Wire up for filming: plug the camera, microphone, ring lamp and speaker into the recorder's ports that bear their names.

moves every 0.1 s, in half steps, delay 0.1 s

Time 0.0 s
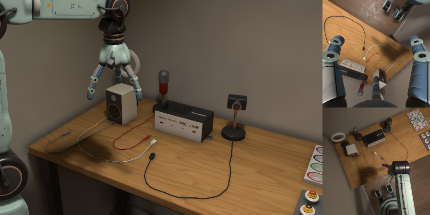C526 R468612506500600500413500549142t500418647i571541647m429541647e401548451

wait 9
R502502501500502500500t500501500i499500500m501500500
R508510509503512500500t500512500i490494500m510494500
R515518516508528499500
R520524523513546500500t500510499i491495499m509495499
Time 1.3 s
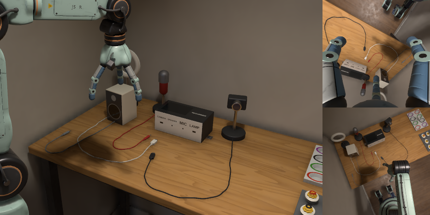C526 R469614508500600502417499555133t500425647i565537647m435537647e402548451

R523526522517560500500t500507499i491495499m509495499
R525528524519568502500t500506500i490495500m510495500
R522528524519570504500t500505500i490494500m510494500
R522526524520568507500t500506500i489494500m511494500
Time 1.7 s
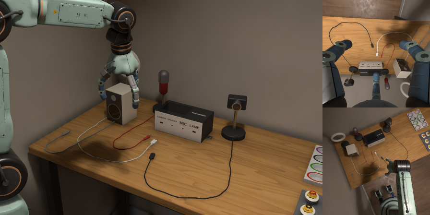C526 R474620513503599513450490586109t500435647i553531647m447531647e404548453

R524528525521568508500t500507500i490494500m510494500
R523526522522566511500t500508500i490494500m510494500
R523526522522566514500t500508500i490494496m510494496
R523528522522566514500t500509500i490494492m510494492
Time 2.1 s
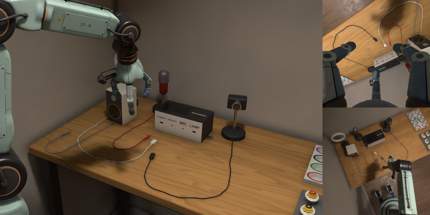C526 R479626519505596527501473596085t500444647i541524646m459524646e405548454

R522528524522564517500t500509500i488493487m512493487
R522528524523564520500t500510498i489494490m511494490
R523528522523564522500t500512493i490494494m510494494
R523526522525562524500t500512490i491495498m509495498
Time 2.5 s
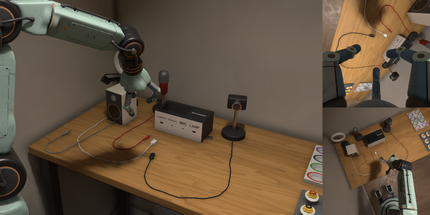C526 R484632525509592539550462578055t500456645i527516634m473516634e408549456

R522528524525560526500t500512488i493496499m507496499
R522528524524558528500t500511492
R522528524524556528500t500508496i495497500m505497500
R520524523519542522500t500506499
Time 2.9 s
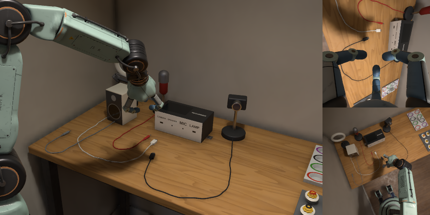C526 R490638530511585551586466539032t500471633i519511633m481511633e413550459

R517520518512524514500t500505500
R510512510505512506500t500504500
R503504502502504501500i498499499m502499499
Rt500507497i492495495m508495495
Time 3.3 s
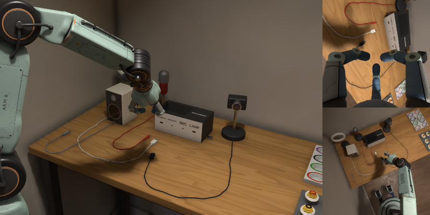C526 R493641534513582555594472520023t500477633i516509633m484509633e417551461

Rt500502499i498498498m502498498
Rt500503501i502501501m498501501
R500508500
R498518499t500501501e500518500
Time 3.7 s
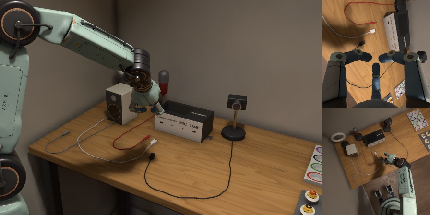C526 R493641534513582556594471520017t500481632i514508631m486508631e417551461

R498528499e498532499
R498536499e497540500
R500544500e502540501
R502552501e505542504
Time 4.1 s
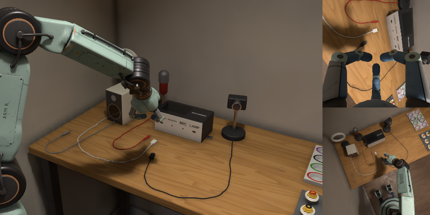C526 R492649533513582556594471521020t500482633i515509632m485509632e417557461

R502546501e503540502
R500540500e500538503
R500536500e499538502
R500538500e499538502
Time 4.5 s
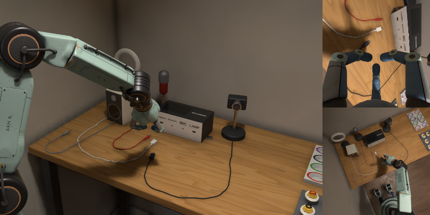C526 R493659533513582556594471521020t500482633i515509632m485509632e418566462

R500538500e499538502
R500540500e499540504
R499542502e499542504
R500544503e499542504
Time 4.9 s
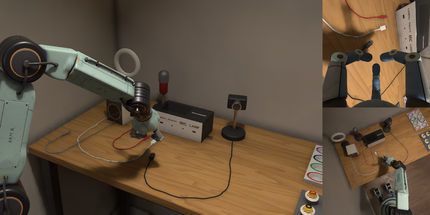C526 R493668534513582556594471521020t500482633i515509632m485509632e418574463

R502542501e499542504
R500540500e496542505
R500540500e496542505
R500540500e496542505
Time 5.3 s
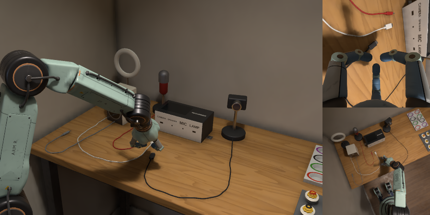C526 R493677534513582556594471521020t500482633i515509632m485509632e417584464

R502536501e496542505
R500536500e495542506
R500534500e494542505
R498528499e490542503
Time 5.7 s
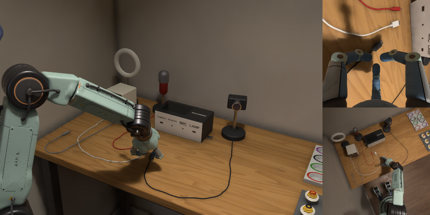C526 R493686534513582556594471521020t500482633i515509632m485509632e416593465

R500518497e492530501
hold
hold
hold
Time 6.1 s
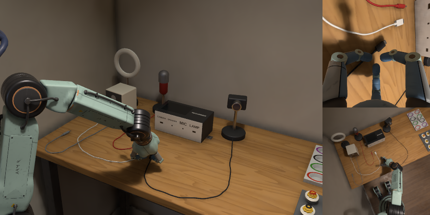C526 R493688533513582556594471521020t500482633i515509632m485509632e414599466

hold
hold
R502510511
R502520524
R503528530
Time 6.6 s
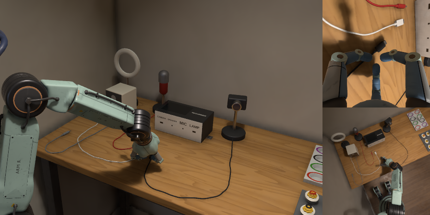C526 R493689534513582556594471521020t500482633i515509632m485509632e415599466

R504530528
R504526518
R501520508
R499512502
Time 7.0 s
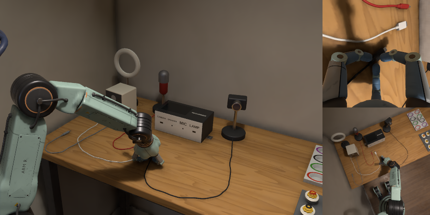C526 R494695540513582556594471521020t500482633i515509632m485509632e420601469

Rt500505501i496498500m504497500
R502512501
R503512502503500500500t500504501i496498500
R503510502t500504501i496497500m503497500
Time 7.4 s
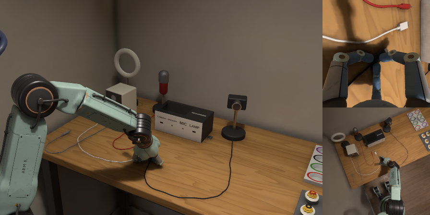C526 R493696540513582555594472521013t500486632i513508633m488509632e420601469

Rt500504500i496497500m503497500
Rt500504500i496497500m503497500
Rt500500501i499500500m503497501
Rt500501499i497499498m501498499
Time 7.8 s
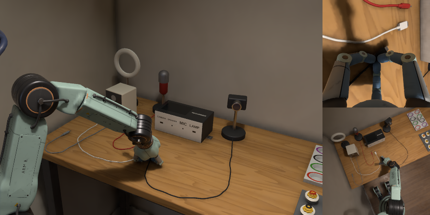C526 R493696540513582556594472520006t500490633i510506633m491507632e420601469

Rt500503497i494497496m503497496
Rm503497496
Rt500504497m504496496
R502510501m505496496
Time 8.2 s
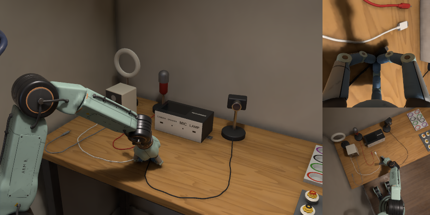C526 R493696540513582556594471520004t500490632i508505631m492506632e420601469

Rt500505498i496498498m505495496
R502510501
R506508509500502500500t500506496i495497497m507494494
R512504521500504500500
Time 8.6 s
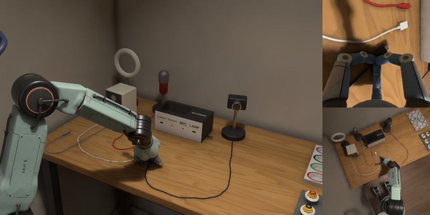C526 R493696540513582556594471520002t500491632i506504630m492507632e420601469

R520502537500508500500
R526502552500514500500
R530502560501518498500
R532502561501520498500
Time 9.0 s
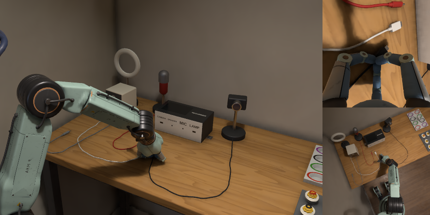C526 R497696547516582554595472514001t500491632i506503629m492507632e424603472

R533502559500520500500
R535502561503520500500
R529504554503518500500
R522504541501512498500
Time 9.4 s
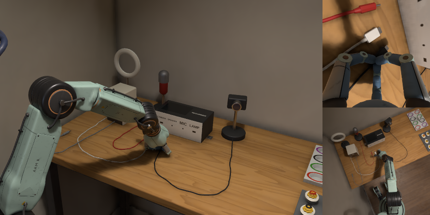C526 R505696560524582552596472500001t500491632i506503629m492507632e429607479

R514506525501506498500t500505497
R506504512t500499498i502501500m501497497
Rt500493500i508504502m494501499
Rt500491501i510506503m492502500
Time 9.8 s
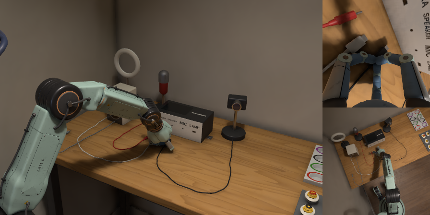C526 R508696566528582550596471494002t500491632i506503629m492507632e432609482

Rt500491502i510506504m491503502
Rt500492503i505503502m492503503
Rt500493503m493502503
Rt500493502m494502502
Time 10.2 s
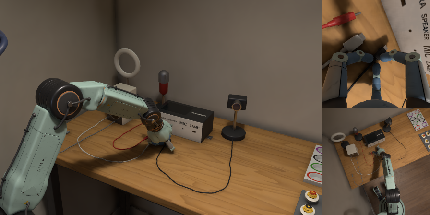C526 R508696566528582551596471494018t500484631i516509633m486509631e432609482

Rt500494502
R498508499m495501502
R498506499t500495503
R497496498t500496503
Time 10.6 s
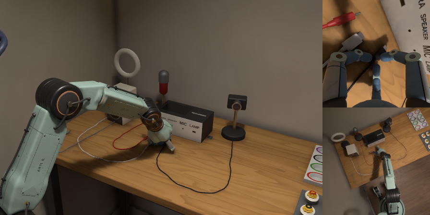C526 R508695566528582551596471494022t500481632i516509633m483510632e432609482

R496480495m497499502
R493464492i499500500m499500500
R490456490t500505497i496497497m506497496
R472464487t500504498i500499500m504499498
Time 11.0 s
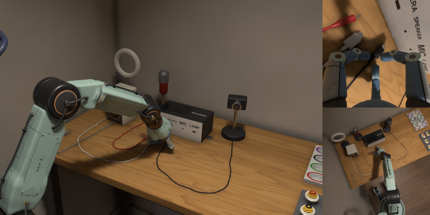C526 R507691565528582551596471494026t500477634i516509633m480510634e430608480

R454480485t500504497i497498498m505498497
R440496483t500505497i495498497m506497497
R438510483t500500501i502501501m500500501
R451518489
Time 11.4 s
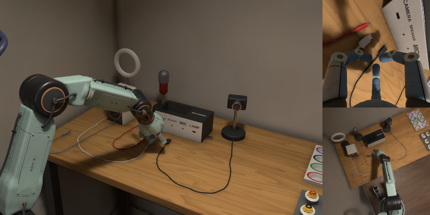C526 R498686562528581551595471494016t500483631i513507631m486508631e423603475

R468520493t500498502
R485512496
R496504499
hold
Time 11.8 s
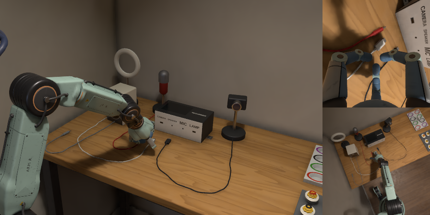C526 R491690560528581551595471494020t500482633i516509632m485509632e419602472

hold
R503506512500494500500t500504500i497499500m503499500
R506514522499490502500t500504498i495498497m505498497
R507520528499490502500t500503500i497499500m503499500
R506522525500492500500t500505497i494496496m506496496
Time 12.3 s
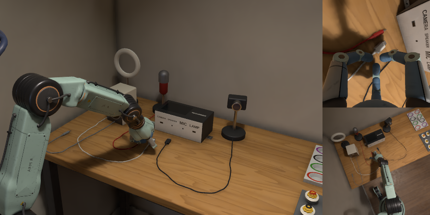C526 R491691563526582551596471498015t500485632i514508632m487508632e421603474

R504520515t500499500i501500501m499500501
R502518507t500503499i496497498m504497498
R500510503t500502502i498499503m502499503
R497506500i498499502m502499502
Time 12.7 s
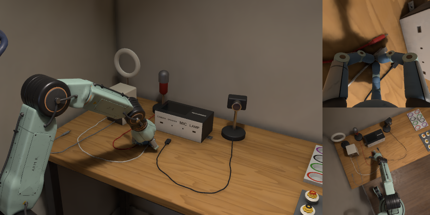C526 R492696566524582552596471501009t500487631i511506631m489506631e425605478

Rt500498501i498499502m498501502
R499506502t500501500i498499499m501498499
Rt500503498i496498497m504497497
R499508502
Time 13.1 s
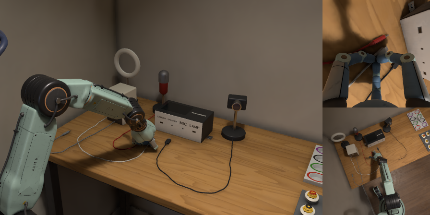C526 R492696567524582552596471501005t500489632i509505632m491506632e424605478

hold
R500506500t500503498i497498498m505496496
Rt500503498i496498498
Rt500504498m506495495
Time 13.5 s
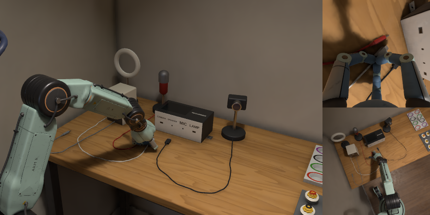C526 R492696567524582552596471501002t500490631i506504630m492506632e424605478

R500504500i496497498m507494495
R503490500t500505497i495497497m508494494
R506474499
R518462496503504500500t500507496i493497496m509493493
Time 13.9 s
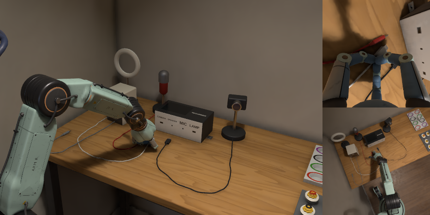C526 R492694567524582552596472501001t500490632i506503630m492506632e424605478

R537462490503506500500t500508495i493496495m510493492
R561474485503508502500i492496495m511492491
R579488481505510504500t500509494i491495494m512492490
R588496479506512502500i491495493m512491489
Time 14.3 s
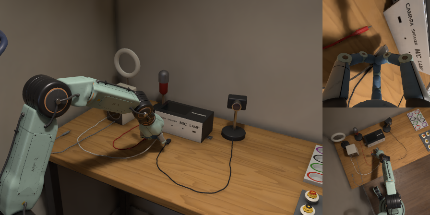C526 R502688564525581553596473496001t500490632i505503630m492506633e426605477

R595496476507514500500t500510493i490495492m513491488
R593496479504514501500
R585498486504510501500
R559498501
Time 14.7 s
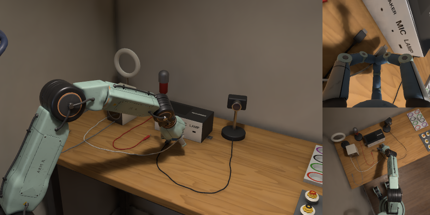C526 R522687560529579553596475485001t500490632i505503630m492506633e435609480

R533500512501502498500
R513500512
hold
hold
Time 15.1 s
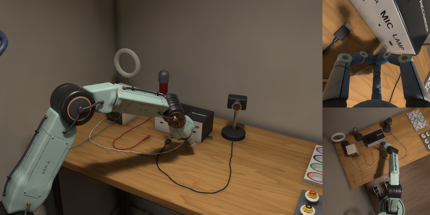C526 R529686561530579554595474484001t500490632i505503630m492506633e441613482

hold
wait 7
R502500501
R505498504502502501500
R505498506503502500500
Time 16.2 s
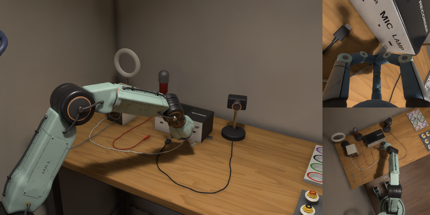C526 R529686562530579554595474484001t500490632i505503630m492506633e441613482

R505498506503502500500
R504498508503500500500
R506500509503500500500
R506500509
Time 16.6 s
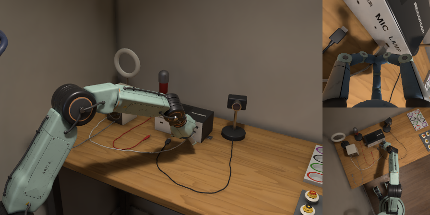C526 R530686563531577555595475482001t500490632i505503630m492506633e441614483

R506498509
R504500508
R504502511t500512491i488493490m516489486
R508502513t500513490i486492488m517489484
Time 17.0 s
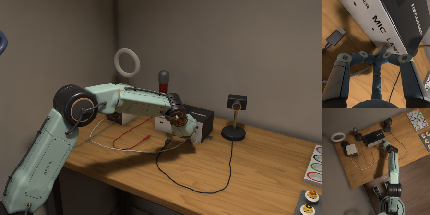C526 R531686564531577555595475482001t500490632i505503630m492506633e442615484

R508500516t500515489i485492487m519488482
R508502516
R510502517
R511504518
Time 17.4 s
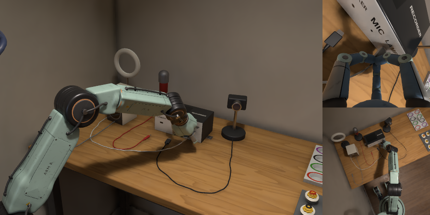C526 R532685565531577555595475482001t500490632i504503630m492506633e443616484

hold
hold
hold
R504500505t500513491i487493489m518489484
R500500500t500506495i496497495m509494491
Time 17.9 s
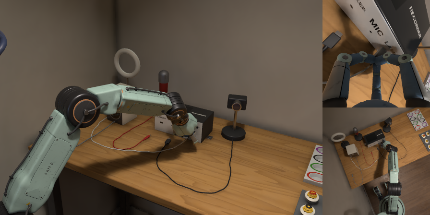C526 R532686566531577555595475482001t500490632i504503630m492506633e444616485

R500502500t500496499i507504501m498500497
Rt500492500i511507503m492503499
Rt500492501i511507503m491504500
Ri508504503
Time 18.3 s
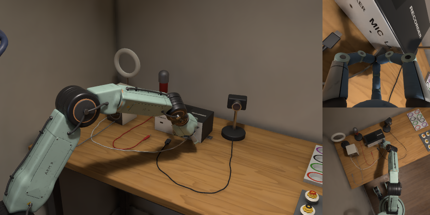C526 R532686566531577556595475482011t500485632i511507631m488507631e443616485

R498498499i503502501m497502501
R494492488
R486484475m501500500
R479470472497498500500
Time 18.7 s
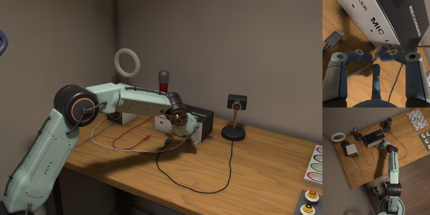C526 R531685564531577555595475482021t500482632i516509632m483510632e442615484

R471460476496494499500
R454470488494488498500
R435486497493486500500
R432504501493486500500
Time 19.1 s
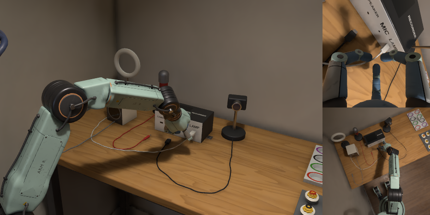C526 R523678560529579555596473489021t500482633i516510632m484510632e436610480

R436518505493486500500
R446536505491484498500
R456548505494484498500
R470544503496490499500
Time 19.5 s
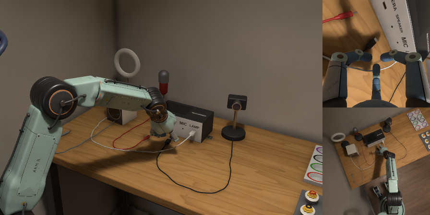C526 R509684561524581553596471501021t500482633i516510632m484510632e430606478

R483532500
R493518500
hold
hold
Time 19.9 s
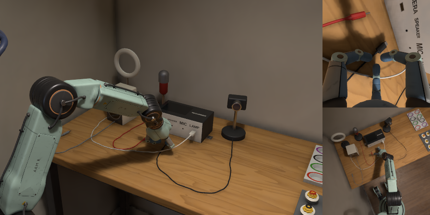C526 R506690561523582553596471504021t500482633i516510632m484510632e429607478

hold
R504508511
R510514520500498500500
R512520524
R510524523
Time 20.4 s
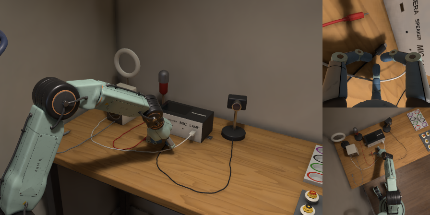C526 R507691564522582553596471504021t500482633i516510632m484510632e431608480

R506522515
R504518505
R502510501
hold
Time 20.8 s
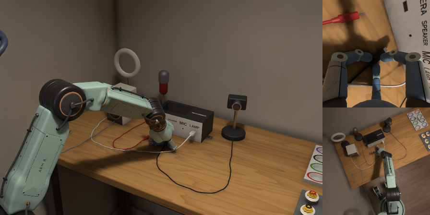C526 R509695567522582553596471505020t500482632i516510632m484510632e434610483

Rt500504500i496497500m504497500
R500510500
Ri496497500
Rt500503501i496497500m503497500
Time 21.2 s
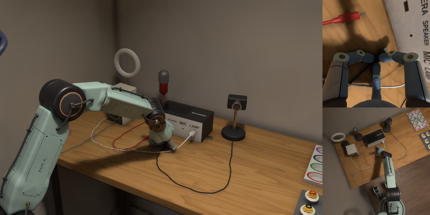C526 R508696567522582553596472505013t500486632i513507633m488508632e434610483

Rt500503501i496498500m503497500
Rt500504501i496498500m503497500
Rt500504500i495498500m503497500
Rt500499500i499500500m500499500
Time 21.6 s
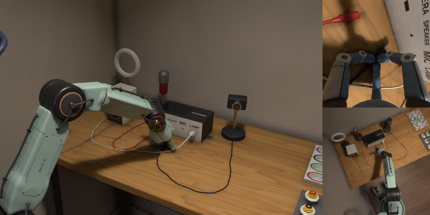C526 R508696567522582553596472505006t500489633i510505633m490507633e434610483

Rt500504497i494497496m504497496
Rm505497496
R502508501
Ri495497497m505496496
R502508501
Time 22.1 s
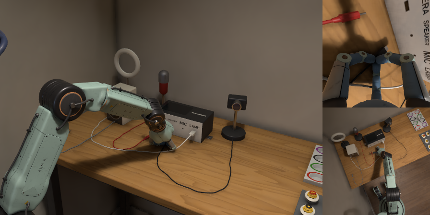C526 R508696567522582553596471505002t500490632i506504630m492506632e434610483

Rt500505497i496497498m506495495
hold
Rt500506496i495497497m508495494
Ri494497497m508494494
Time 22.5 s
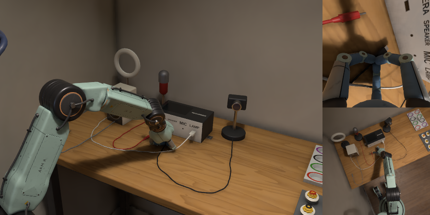C526 R508696567522582553596471505002t500490632i505503630m492506632e434610483

Rt500507496i493496496m509494493
hold
R502500501t500508495i492496495m511493492
R502486501t500509494i491495494m511492491
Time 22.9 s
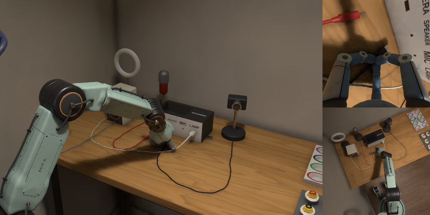C526 R508696567522582553596471505001t500490632i505503630m492506633e434610483

R496470505502504501500t500510493i491495493m512492489
R487458508504510501500i490494492m513491489
R474460515506514502500t500511492m514491488
R460472523506516502500i489494491
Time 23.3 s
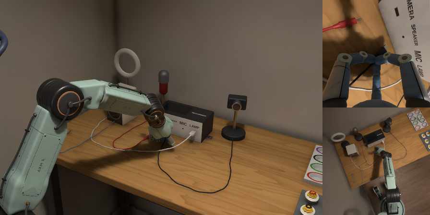C526 R507690568523581553596472501001t500490633i505503630m492506633e432609481

R454484531506518502500
R451492536506518502500
R461494539506514502500
R483498532
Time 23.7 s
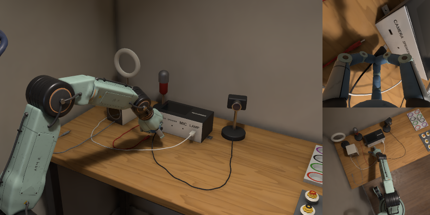C526 R498686574529579553596474487001t500490633i505503630m492506633e426606480

R499500522
R502500511
hold
hold
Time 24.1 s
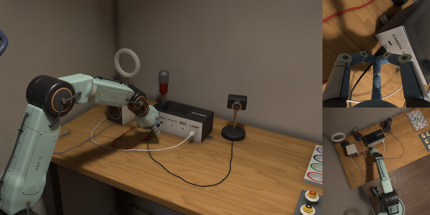C526 R496686579530579553595474484001t500490633i505503630m492506633e426607482

hold
hold
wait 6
R500500500500502500500
R503500502
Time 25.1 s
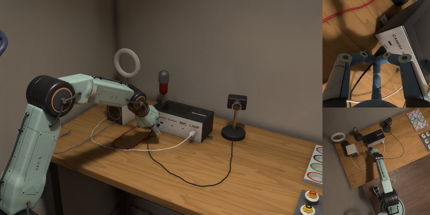C526 R496686579530579553595474484001t500490633i505503630m492506633e426607482

R505500506503504500500
R507502508503506500500
R506502509503504500500
R506502509503502500500
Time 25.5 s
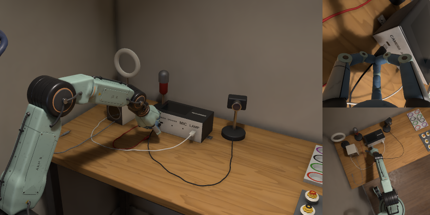C526 R497686580532578554595474480001t500490633i505503630m492506633e427608483

R506502509
R506500509
R504500508
R506498509t500511492i488493491m514490487
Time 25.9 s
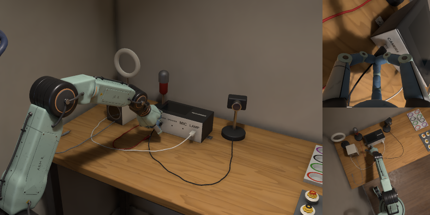C526 R498686582533578554595475480001t500490633i505503630m492506633e428609484

R506500512t500513491i487492489m516489485
R508500513t500514489i485492487m518488483
R509502514t500515489i485491486m519488482
R510502517
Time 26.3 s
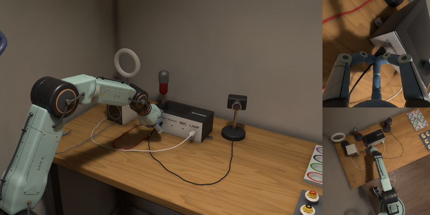C526 R499686583532578554595475480001t500490632i504503630m492506633e428609485

R511502518
hold
R508500513501502498500
hold
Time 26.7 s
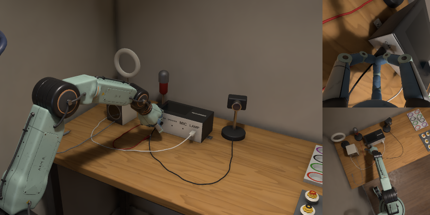C526 R499686584533578554595475480001t500490632i504503630m492506633e429610486

hold
R504502505i485491487
R501502498t500509493i491494492m513491487
Rt500499498i503501499m502497495
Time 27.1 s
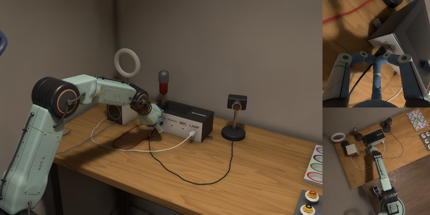C526 R499686584533577554594474479000t500491632i504503630m492506634e429610486

Rt500492500i511506502m493502499
R500500500t500492501i512507503m492503500
Rm491504501
Rm496502501
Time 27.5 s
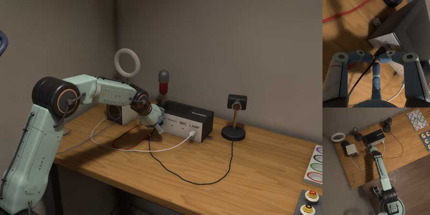C526 R500686584533577554594474479016t500483632i513508632m486508632e429610486

Rt500499500
R496498495
R492492484
R486480475
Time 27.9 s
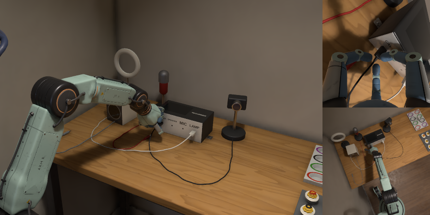C526 R499685583533577554594474479021t500482633i516509633m484509633e428609485

R482466471497500500500
R474464468494500501500
R464474471493498500500
R460492473493498500500
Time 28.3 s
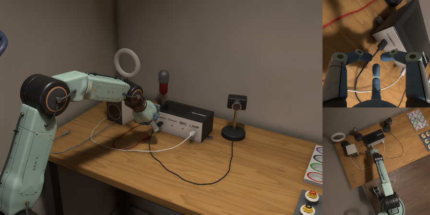C526 R494679577533578552594474480021t500482633i516509633m484509633e424605479

R461510476493500500500
R467528481493500500500
R472544484493498500500
R480548490493498500500
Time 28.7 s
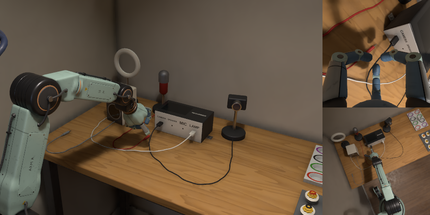C526 R486683572533581548594472482021t500482633i516509633m484509633e419602475

R486538492
R494522495
R497510498
hold
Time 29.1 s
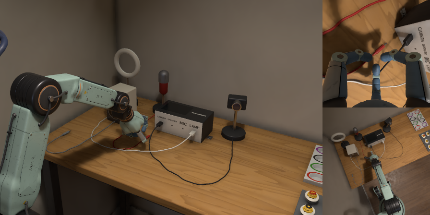C526 R483690570533582547594471483021t500482633i516509633m484509633e419603475

hold
hold
R495498514
R490498527
R491504533
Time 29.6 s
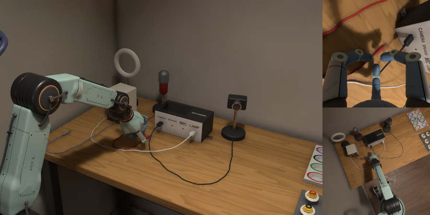C526 R483690571533582547594471483021t500482633i516509633m484509633e419603476

R494512531
R508518516
R520520497
R527516488
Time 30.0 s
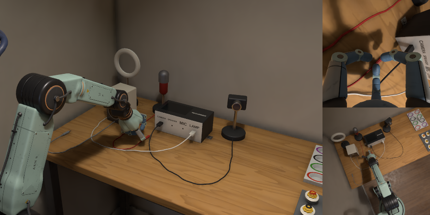C526 R482692577533582546594471483021t500482633i516509633m484509633e421605480

R527512488
R518512493
R506514499
R500510500
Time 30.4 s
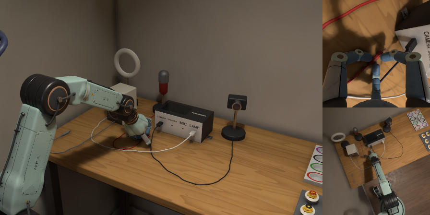C526 R487695575533582547594472483021t500482633i516509633m484509633e423606481

hold
Rt500505500i496498500m504497500
R500508500
Ri496497500m504497500
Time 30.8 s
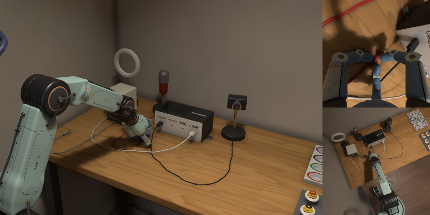C526 R487696575533582547594472483017t500485632i515509633m486509633e423606481

Rt500504501i496497500m504497500
R500506503i496497500m504497500
Rt500504500i495498500m504497500
Rt500500499i499500499m500499499
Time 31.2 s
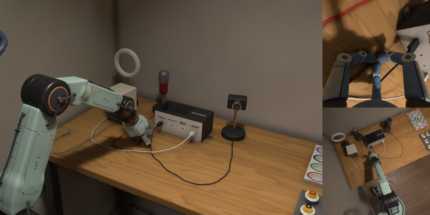C526 R487696575533582547594472483007t500489633i511506633m490507633e423606482

Rt500504497i494497496m505496496
hold
hold
R500508500t500505497i496498498m506495496
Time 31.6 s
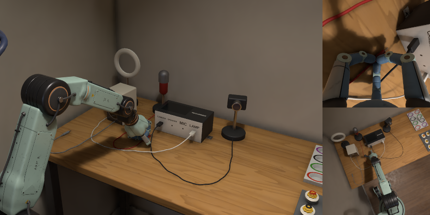C526 R487696575533582547594471483004t500489633i508504630m491507633e423606482

Ri496498498m506495495
Rt500505497m507494495
R500508503t500505497i496498499m507494495
Rt500506496i496497498m508493494
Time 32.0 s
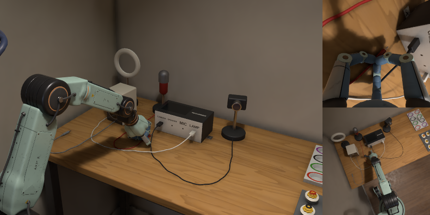C526 R487696575533582547594471483002t500490632i506503629m492507633e423606482

Rt500507496i495497497m508493493
Rt500507495i494496496m509492492
R502504501
R502492501t500508494i493496495m511491490
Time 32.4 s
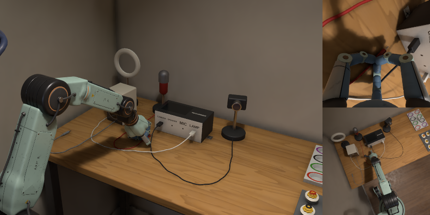C526 R487696575533582546594471483001t500491632i505503629m492507633e423606482

R502474501
R500450500t500510493i492495494m512491489
R504434498503498500500i491495494m513490489
R520442493504498498500i491494493m513490488
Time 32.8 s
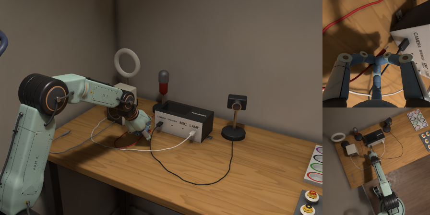C526 R488688575533582547594471483001t500491632i505503629m492507633e422605480

R538456486
R558476476501500498500t500511493i490494493
R576492469504498498500
R586500465504498498500
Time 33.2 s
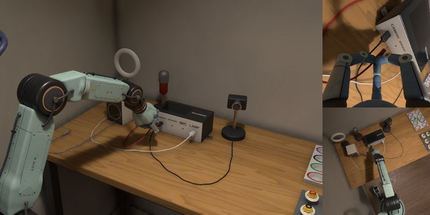C526 R497680571534580549594471484001t500491633i505503629m492507633e422604477

R588502466
R574512478501500498500
R557520490502500497500t500511492m514490487
R532524504
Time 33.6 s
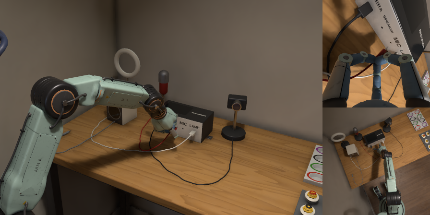C526 R515682565534579551594470484001t500491633i505503630m492507633e430607479

R514524511
R506514509
hold
hold
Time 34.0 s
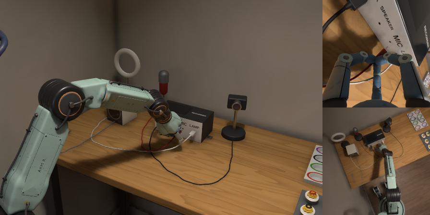C526 R518686566534579551594469484001t500491633i505503630m492507633e433610482

hold
hold
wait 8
R502502504499498502500
R503502510499496502500
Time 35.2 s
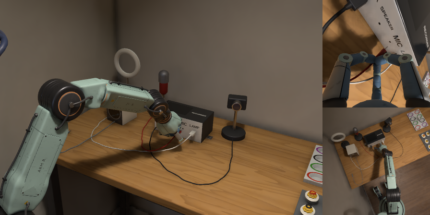C526 R518686566534579551594469484001t500491633i505503630m492507633e433610482

R504502511500496500500
R503500510500496500500
R504500508
R506500509
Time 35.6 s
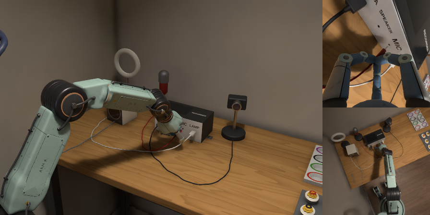C526 R519686569532579552594470487001t500491633i505503630m492507633e435611483

R506500509
R504500508
R504500508
R504500511t500512491i489493491m515489486
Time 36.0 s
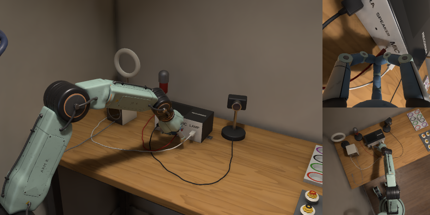C526 R520686570532579552595470487001t500491633i504503630m492507633e436612484

R508500513t500514490i487492489m517488484
R508500513t500515488i486491487m519487481
R508500513
R509500514
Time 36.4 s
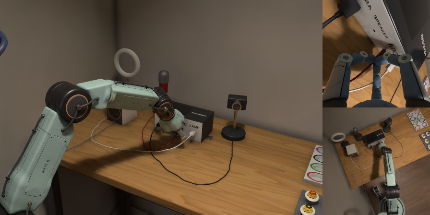C526 R521686572532579552595470487000t500491633i504503629m492506633e437613485

R511500516
R509502514
hold
Rt500516488
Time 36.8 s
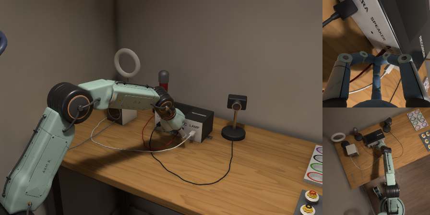C526 R521686573532579552595470487000t500490633i503502629m491506633e438614486

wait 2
R504500505t500515489i487492489m519488482
R502500501t500508493i494496495m512492489
R500502500t500498498i505503501m500499496
Rt500492500i512506503m493503499
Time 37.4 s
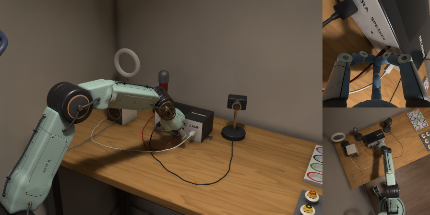C526 R521686573532579552595470487001t500490633i504502629m491506633e438614486

Rt500492501i513507504
Rt500493501i511506504m493503501
Rt500497500i504503502m497502501
R496494495i503502501
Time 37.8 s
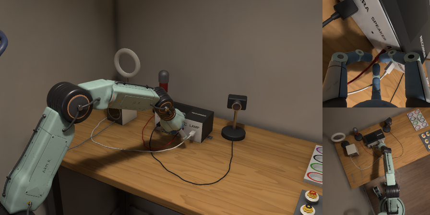C526 R521686573532579552595470487019t500482633i514508632m485509632e438614486

R490486483i503502501
R482476474
R473462472499498502500i500500501
R454464481497492500500i499499500
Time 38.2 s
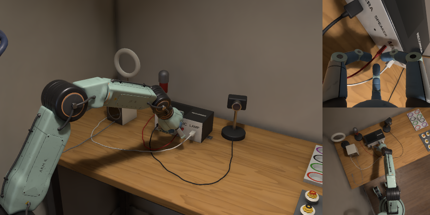C526 R518682569532579552594470487022t500481633i517510633m484510633e435611483

R428480496497486500500
R410494507496480502500
R399500512494476501500
R396502512496476502500t500494500i505503500m495503500
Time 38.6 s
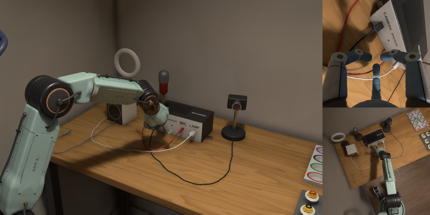C526 R502678568526580554595470499021t500481633i516509633m484510633e427606478

R396502512496476502500
R398502514496476502500
R398502514498476503500t500499500m498501500
R399502512499476502500
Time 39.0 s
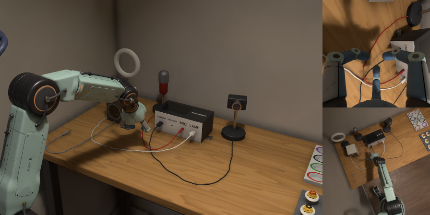C526 R479679571516582555594471517032t500476633i521512633m480512633e419602473

R396502512499476502500
R396502512499476502500
R398502514499476502500
R398502514500476503500
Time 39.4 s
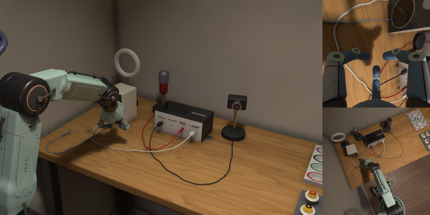C526 R455679574506583556590471534032t500476633i521512633m479512633e414599467

R399502512500476503500
R398502514502478501500
R398504514502484501500
R399508512500490503500
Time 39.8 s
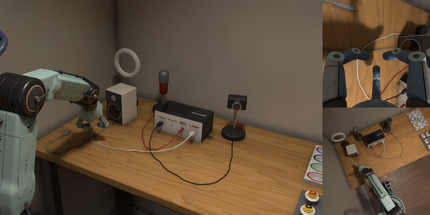C526 R433680577496582557583471548032t500476633i521512633m479512633e412598464

R402516512
R409524512
R416532509
R432532507
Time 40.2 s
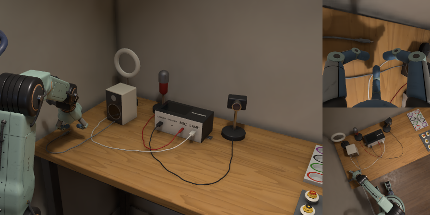C526 R412684580494582557582471550032t500476633i521512633m479512633e412598464

R454524505502498501500
R475516504
R492506501
hold
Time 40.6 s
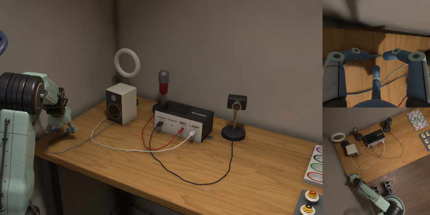C526 R403689581493582557581471551032t500476633i521512633m479512633e412599468

hold
hold
R501510508
R501520518
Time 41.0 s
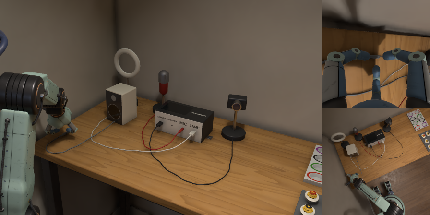C526 R403689581493582557581471551032t500476633i521512633m479512633e412599468

R501528518
R502528511500502500500t500502499i499499499m501499499
R506518499500508500500t500501500m501499500
R510506490500514500500i499500500
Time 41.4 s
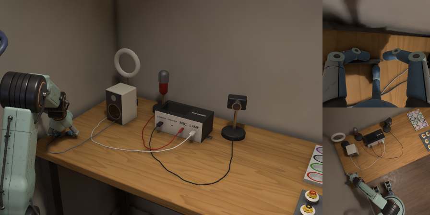C526 R403695584494582557582472549031t500477632i521512633m479512632e412601473

R513500482500518500500t500503499i495497498m505497498
R514500481500520500500t500508496i489494494m510494494
R515502484500520500500t500512493i484491489m515491489
R512502487498518499500t500511494i487492491m513492491
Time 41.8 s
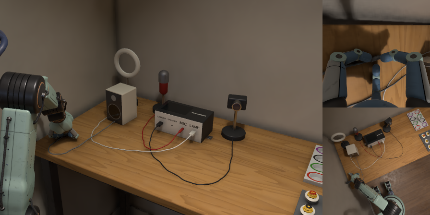C526 R406695580502582557588472538017t500482630i514508629m486508629e412600471

R510500490498514499500t500508497i491495495m509495495
R506500492500510500500t500493506i509506508m492505508
R500498497i509506508
R496494502i509506507
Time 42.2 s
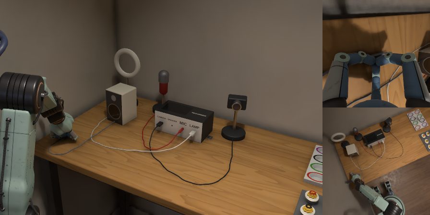C526 R408695578507582557591472529007t500487629i509505628m490505628e412600469

Rt500495504
hold
R499500502t500497502
hold
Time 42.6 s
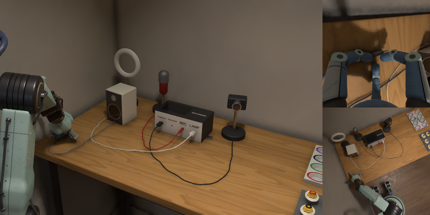C526 R408694579507582557591472529020t500482633i516509632m485509632e412599469

hold
hold
hold
hold
R500494500t500499501
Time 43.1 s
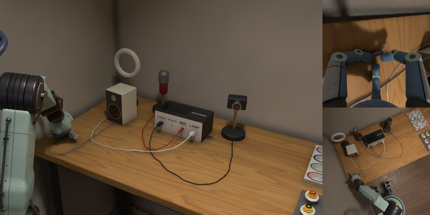C526 R408694579507582557591472529021t500481633i516509632m485509632e412600469

R498486499500502500500
R492486497500512500500t500500501
R486490492500520500500t500501499
R483494492500522500500t500502499
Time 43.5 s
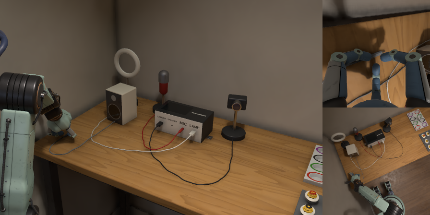C526 R407692578511582556593472524021t500480634i516509632m485509632e412599468

R485496494501520498500
R491498496
hold
hold
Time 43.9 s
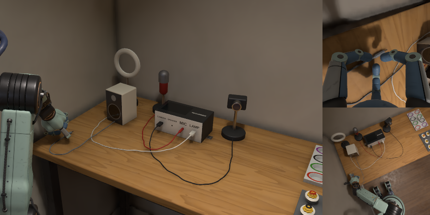C526 R404691577517582555595471513020t500482633i516509632m485509632e411599468

hold
R504506508499508502500
R508512513499514502500
R508518513500514500500
R504516511500512500500
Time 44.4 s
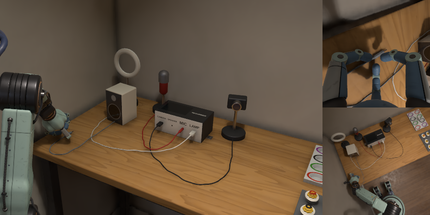C526 R405693578520582553596472508020t500482633i516509632m485509632e411600471

R502516507
R500514503
hold
R501506498
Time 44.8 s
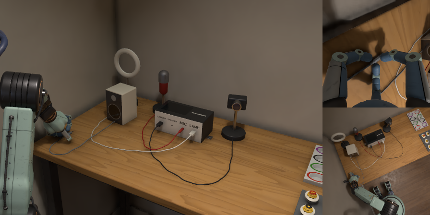C526 R406695580522582552596472503020t500482632i516509632m485509632e410601474

hold
Rt500504500i496498500m503497500
R502508501
Rt500504500i496497500m503497500
Rt500504501i496497500m503497501
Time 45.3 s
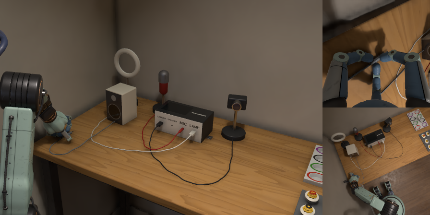C526 R406696580522582552596472503014t500485632i514508633m487508632e410601474

Rt500504501i496497500m503497501
Rt500504501i495498500m503497501
Rt500502498i497498498m503497498
Rt500503497i496498497m504496496
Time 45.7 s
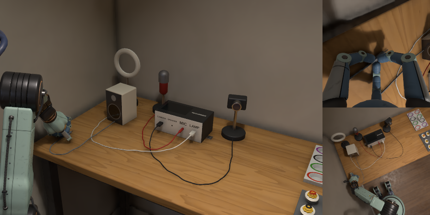C526 R406696580522582552596472503008t500488634i510506633m490507634e410601474

Rm504496495
R500506500
R500506500i499499500
R500508500t500504497m504496496
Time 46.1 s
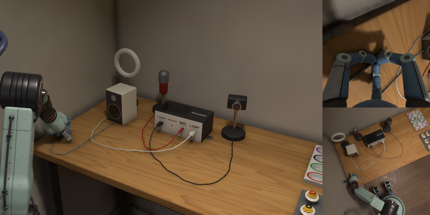C526 R406696580523582552596472503004t500489632i507504630m491506632e410601475

hold
Rt500505496i498499500m506495495
hold
Rt500506496i497498500m507493494
Rt500506495i496497499m507493493
R500498500t500507495m508492493
R500482500t500507494i495497498m509492491
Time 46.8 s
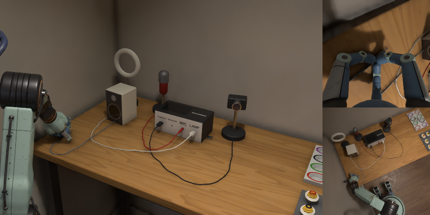C526 R406696580523582552596472503004t500489632i507504630m491507632e410601475

R503456500t500508494m510492491
R506432499t500509494i492496494m511493491
R521434498i491495494m512492491
R548454496501502498500t500510494m512492490
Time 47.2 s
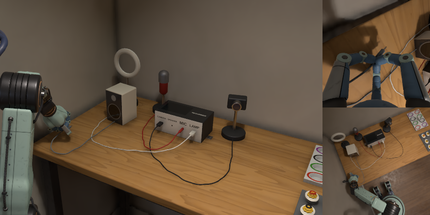C526 R407687579523582552596472503002t500490632i505503629m491506632e411600470

R575474493501506498500i491495494m513491490
R596488492501506498500
R604498490503506500500
R607500490503508500500t500511492i490494493m514491488
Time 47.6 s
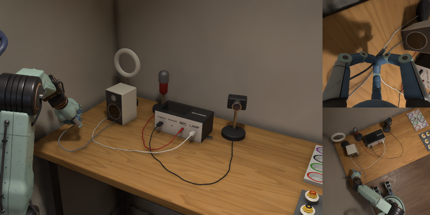C526 R422680578524582552596471500001t500490633i505503629m492506633e412599465

R610500490501508498500
R606500489501508498500i489494492m515490487
R608500488501508498500i490494492m514491488
R607500490502506497500t500512492i489494492m515490487
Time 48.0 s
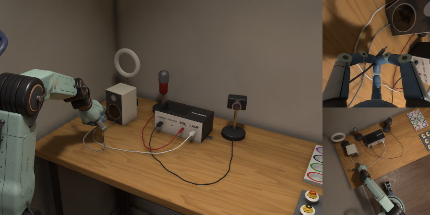C526 R446680576527581552596472495001t500490633i505503630m492506633e412598464

R610500490502506497500t500511492i490494492m514491488
R608500488501508498500t500512492i489494492m515490487
R607502487501508498500t500513490i487492489m517489484
R607502487502508497500t500512491i489493491m515490486
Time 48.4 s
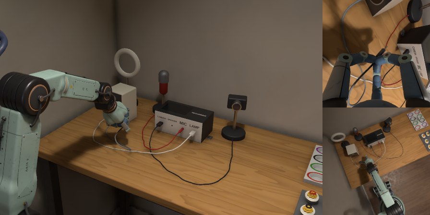C526 R470680573530580552595471490001t500491633i505503630m492506633e414600469

R608500488t500511492i489494492m514490487
R608500488501506498500t500513490i488493490m516489485
R598506493t500512491i489493491m515490486
R583514499t500511492i489494492m514490487
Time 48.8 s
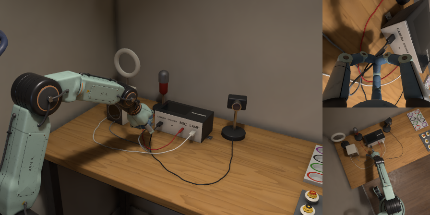C526 R493680571533579551594471485001t500491633i505503630m492506633e421603475

R560522507
R532526514
R513522512
R504512505
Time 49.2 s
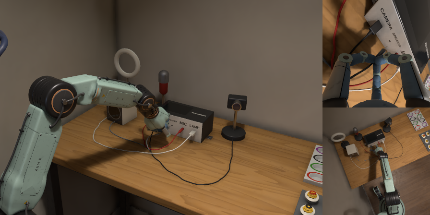C526 R507685572533579551594471484001t500491633i505503630m492506634e429608481

R500502500
hold
hold
R500500503501500498500
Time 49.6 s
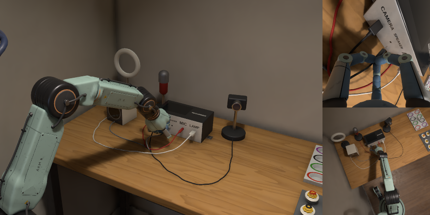C526 R507686573534579551594470484001t500491633i505503630m492506634e429608482

R502500504504496498500
R504500508505494496500
R505500506505494496500
R504500508504496498500
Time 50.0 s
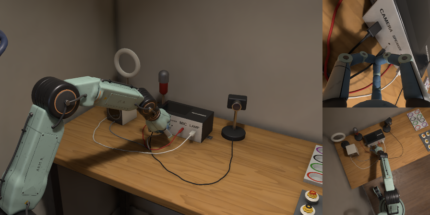C526 R508686574534577554594469486001t500491633i505503630m492506634e430608482

R506498509
R504500511
R504500508
R504500508
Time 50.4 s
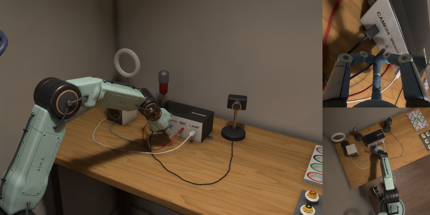C526 R509686576533576556594469487001t500491633i505503630m492506634e431609483

R506500509
R506500512t500512491i489493491m515490486
R506500512t500514489i487492489m517489484
R506500509t500515488i486492487m519488482
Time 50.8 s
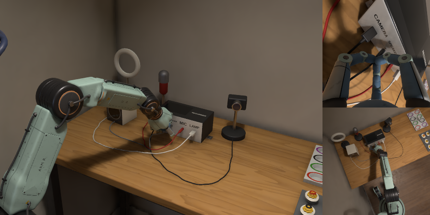C526 R510686577533576556594469487001t500490633i504503630m492506633e432610484

R506500512i485491486m520488481
R509502514t500516488
R511502516
hold
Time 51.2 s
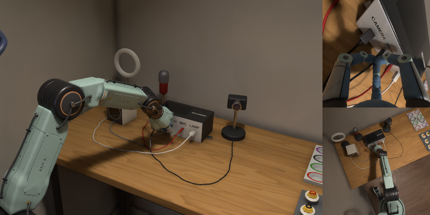C526 R510686579533576555594469487000t500491633i504503629m491506634e433611485

R507500510i486491487
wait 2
R504500505t500514489i488493489m518489483
R500500500t500505494i497498496m509494491
Rt500495498i508504501m497501497
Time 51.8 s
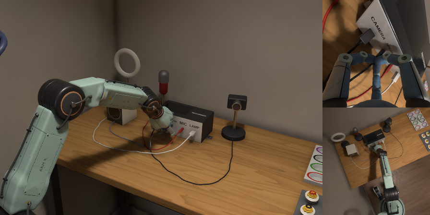C526 R510686579533576556594469487000t500491633i504503629m491506634e433611485

R500500500t500491500i512507503m493503499
Rm491504500
Rt500495501m494503501
R500500497
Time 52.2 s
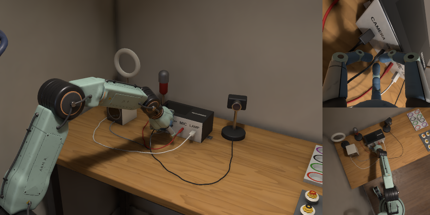C526 R510686579533576556594468487018t500482633i514508632m485509632e432611485

R494494488
R487484478t500494500i505503500m496503500
R483460470t500485502i515508505m485508505
R480438463t500482509i524513514m477513514
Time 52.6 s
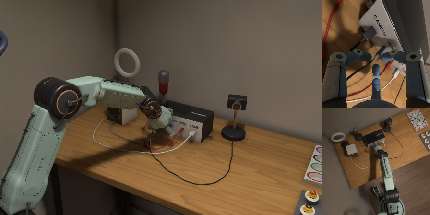C526 R509683575533576556594468487026t500478633i518511632m482511632e431609483

R478426459t500469513i530517513m469518513
R478422459t500466510i534519508m469518508
R480424460t500460505i531518502m469518502
R479422462t500471501i523513500m477513500
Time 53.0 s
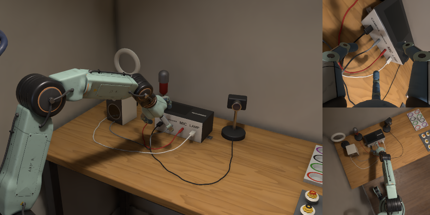C526 R504667567534576556594468487105t500442646i554531647m447531647e422603474

R479424462t500483500
R480432463
R486450475
R491468486
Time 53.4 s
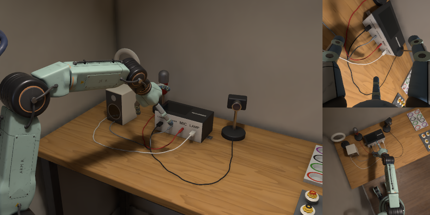C526 R499651558533576556594468487142t500418647i571541647m429541647e414599466

R496484492
hold
hold
hold
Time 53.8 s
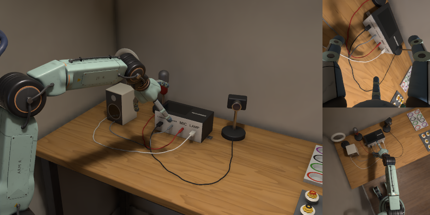C526 R498648557533576556594468487142t500418647i571541647m429541647e413599465

hold
hold
hold
hold
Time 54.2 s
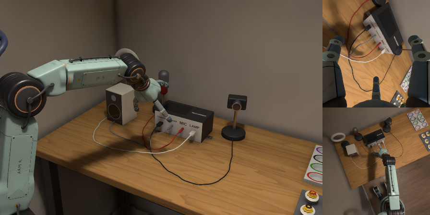C526 R498648557533576556594468487142t500418647i571541647m429541647e413599465

hold
hold
hold
hold
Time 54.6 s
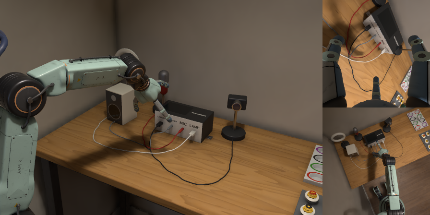C526 R498648557533576556594468487142t500418647i571541647m429541647e413599465

done
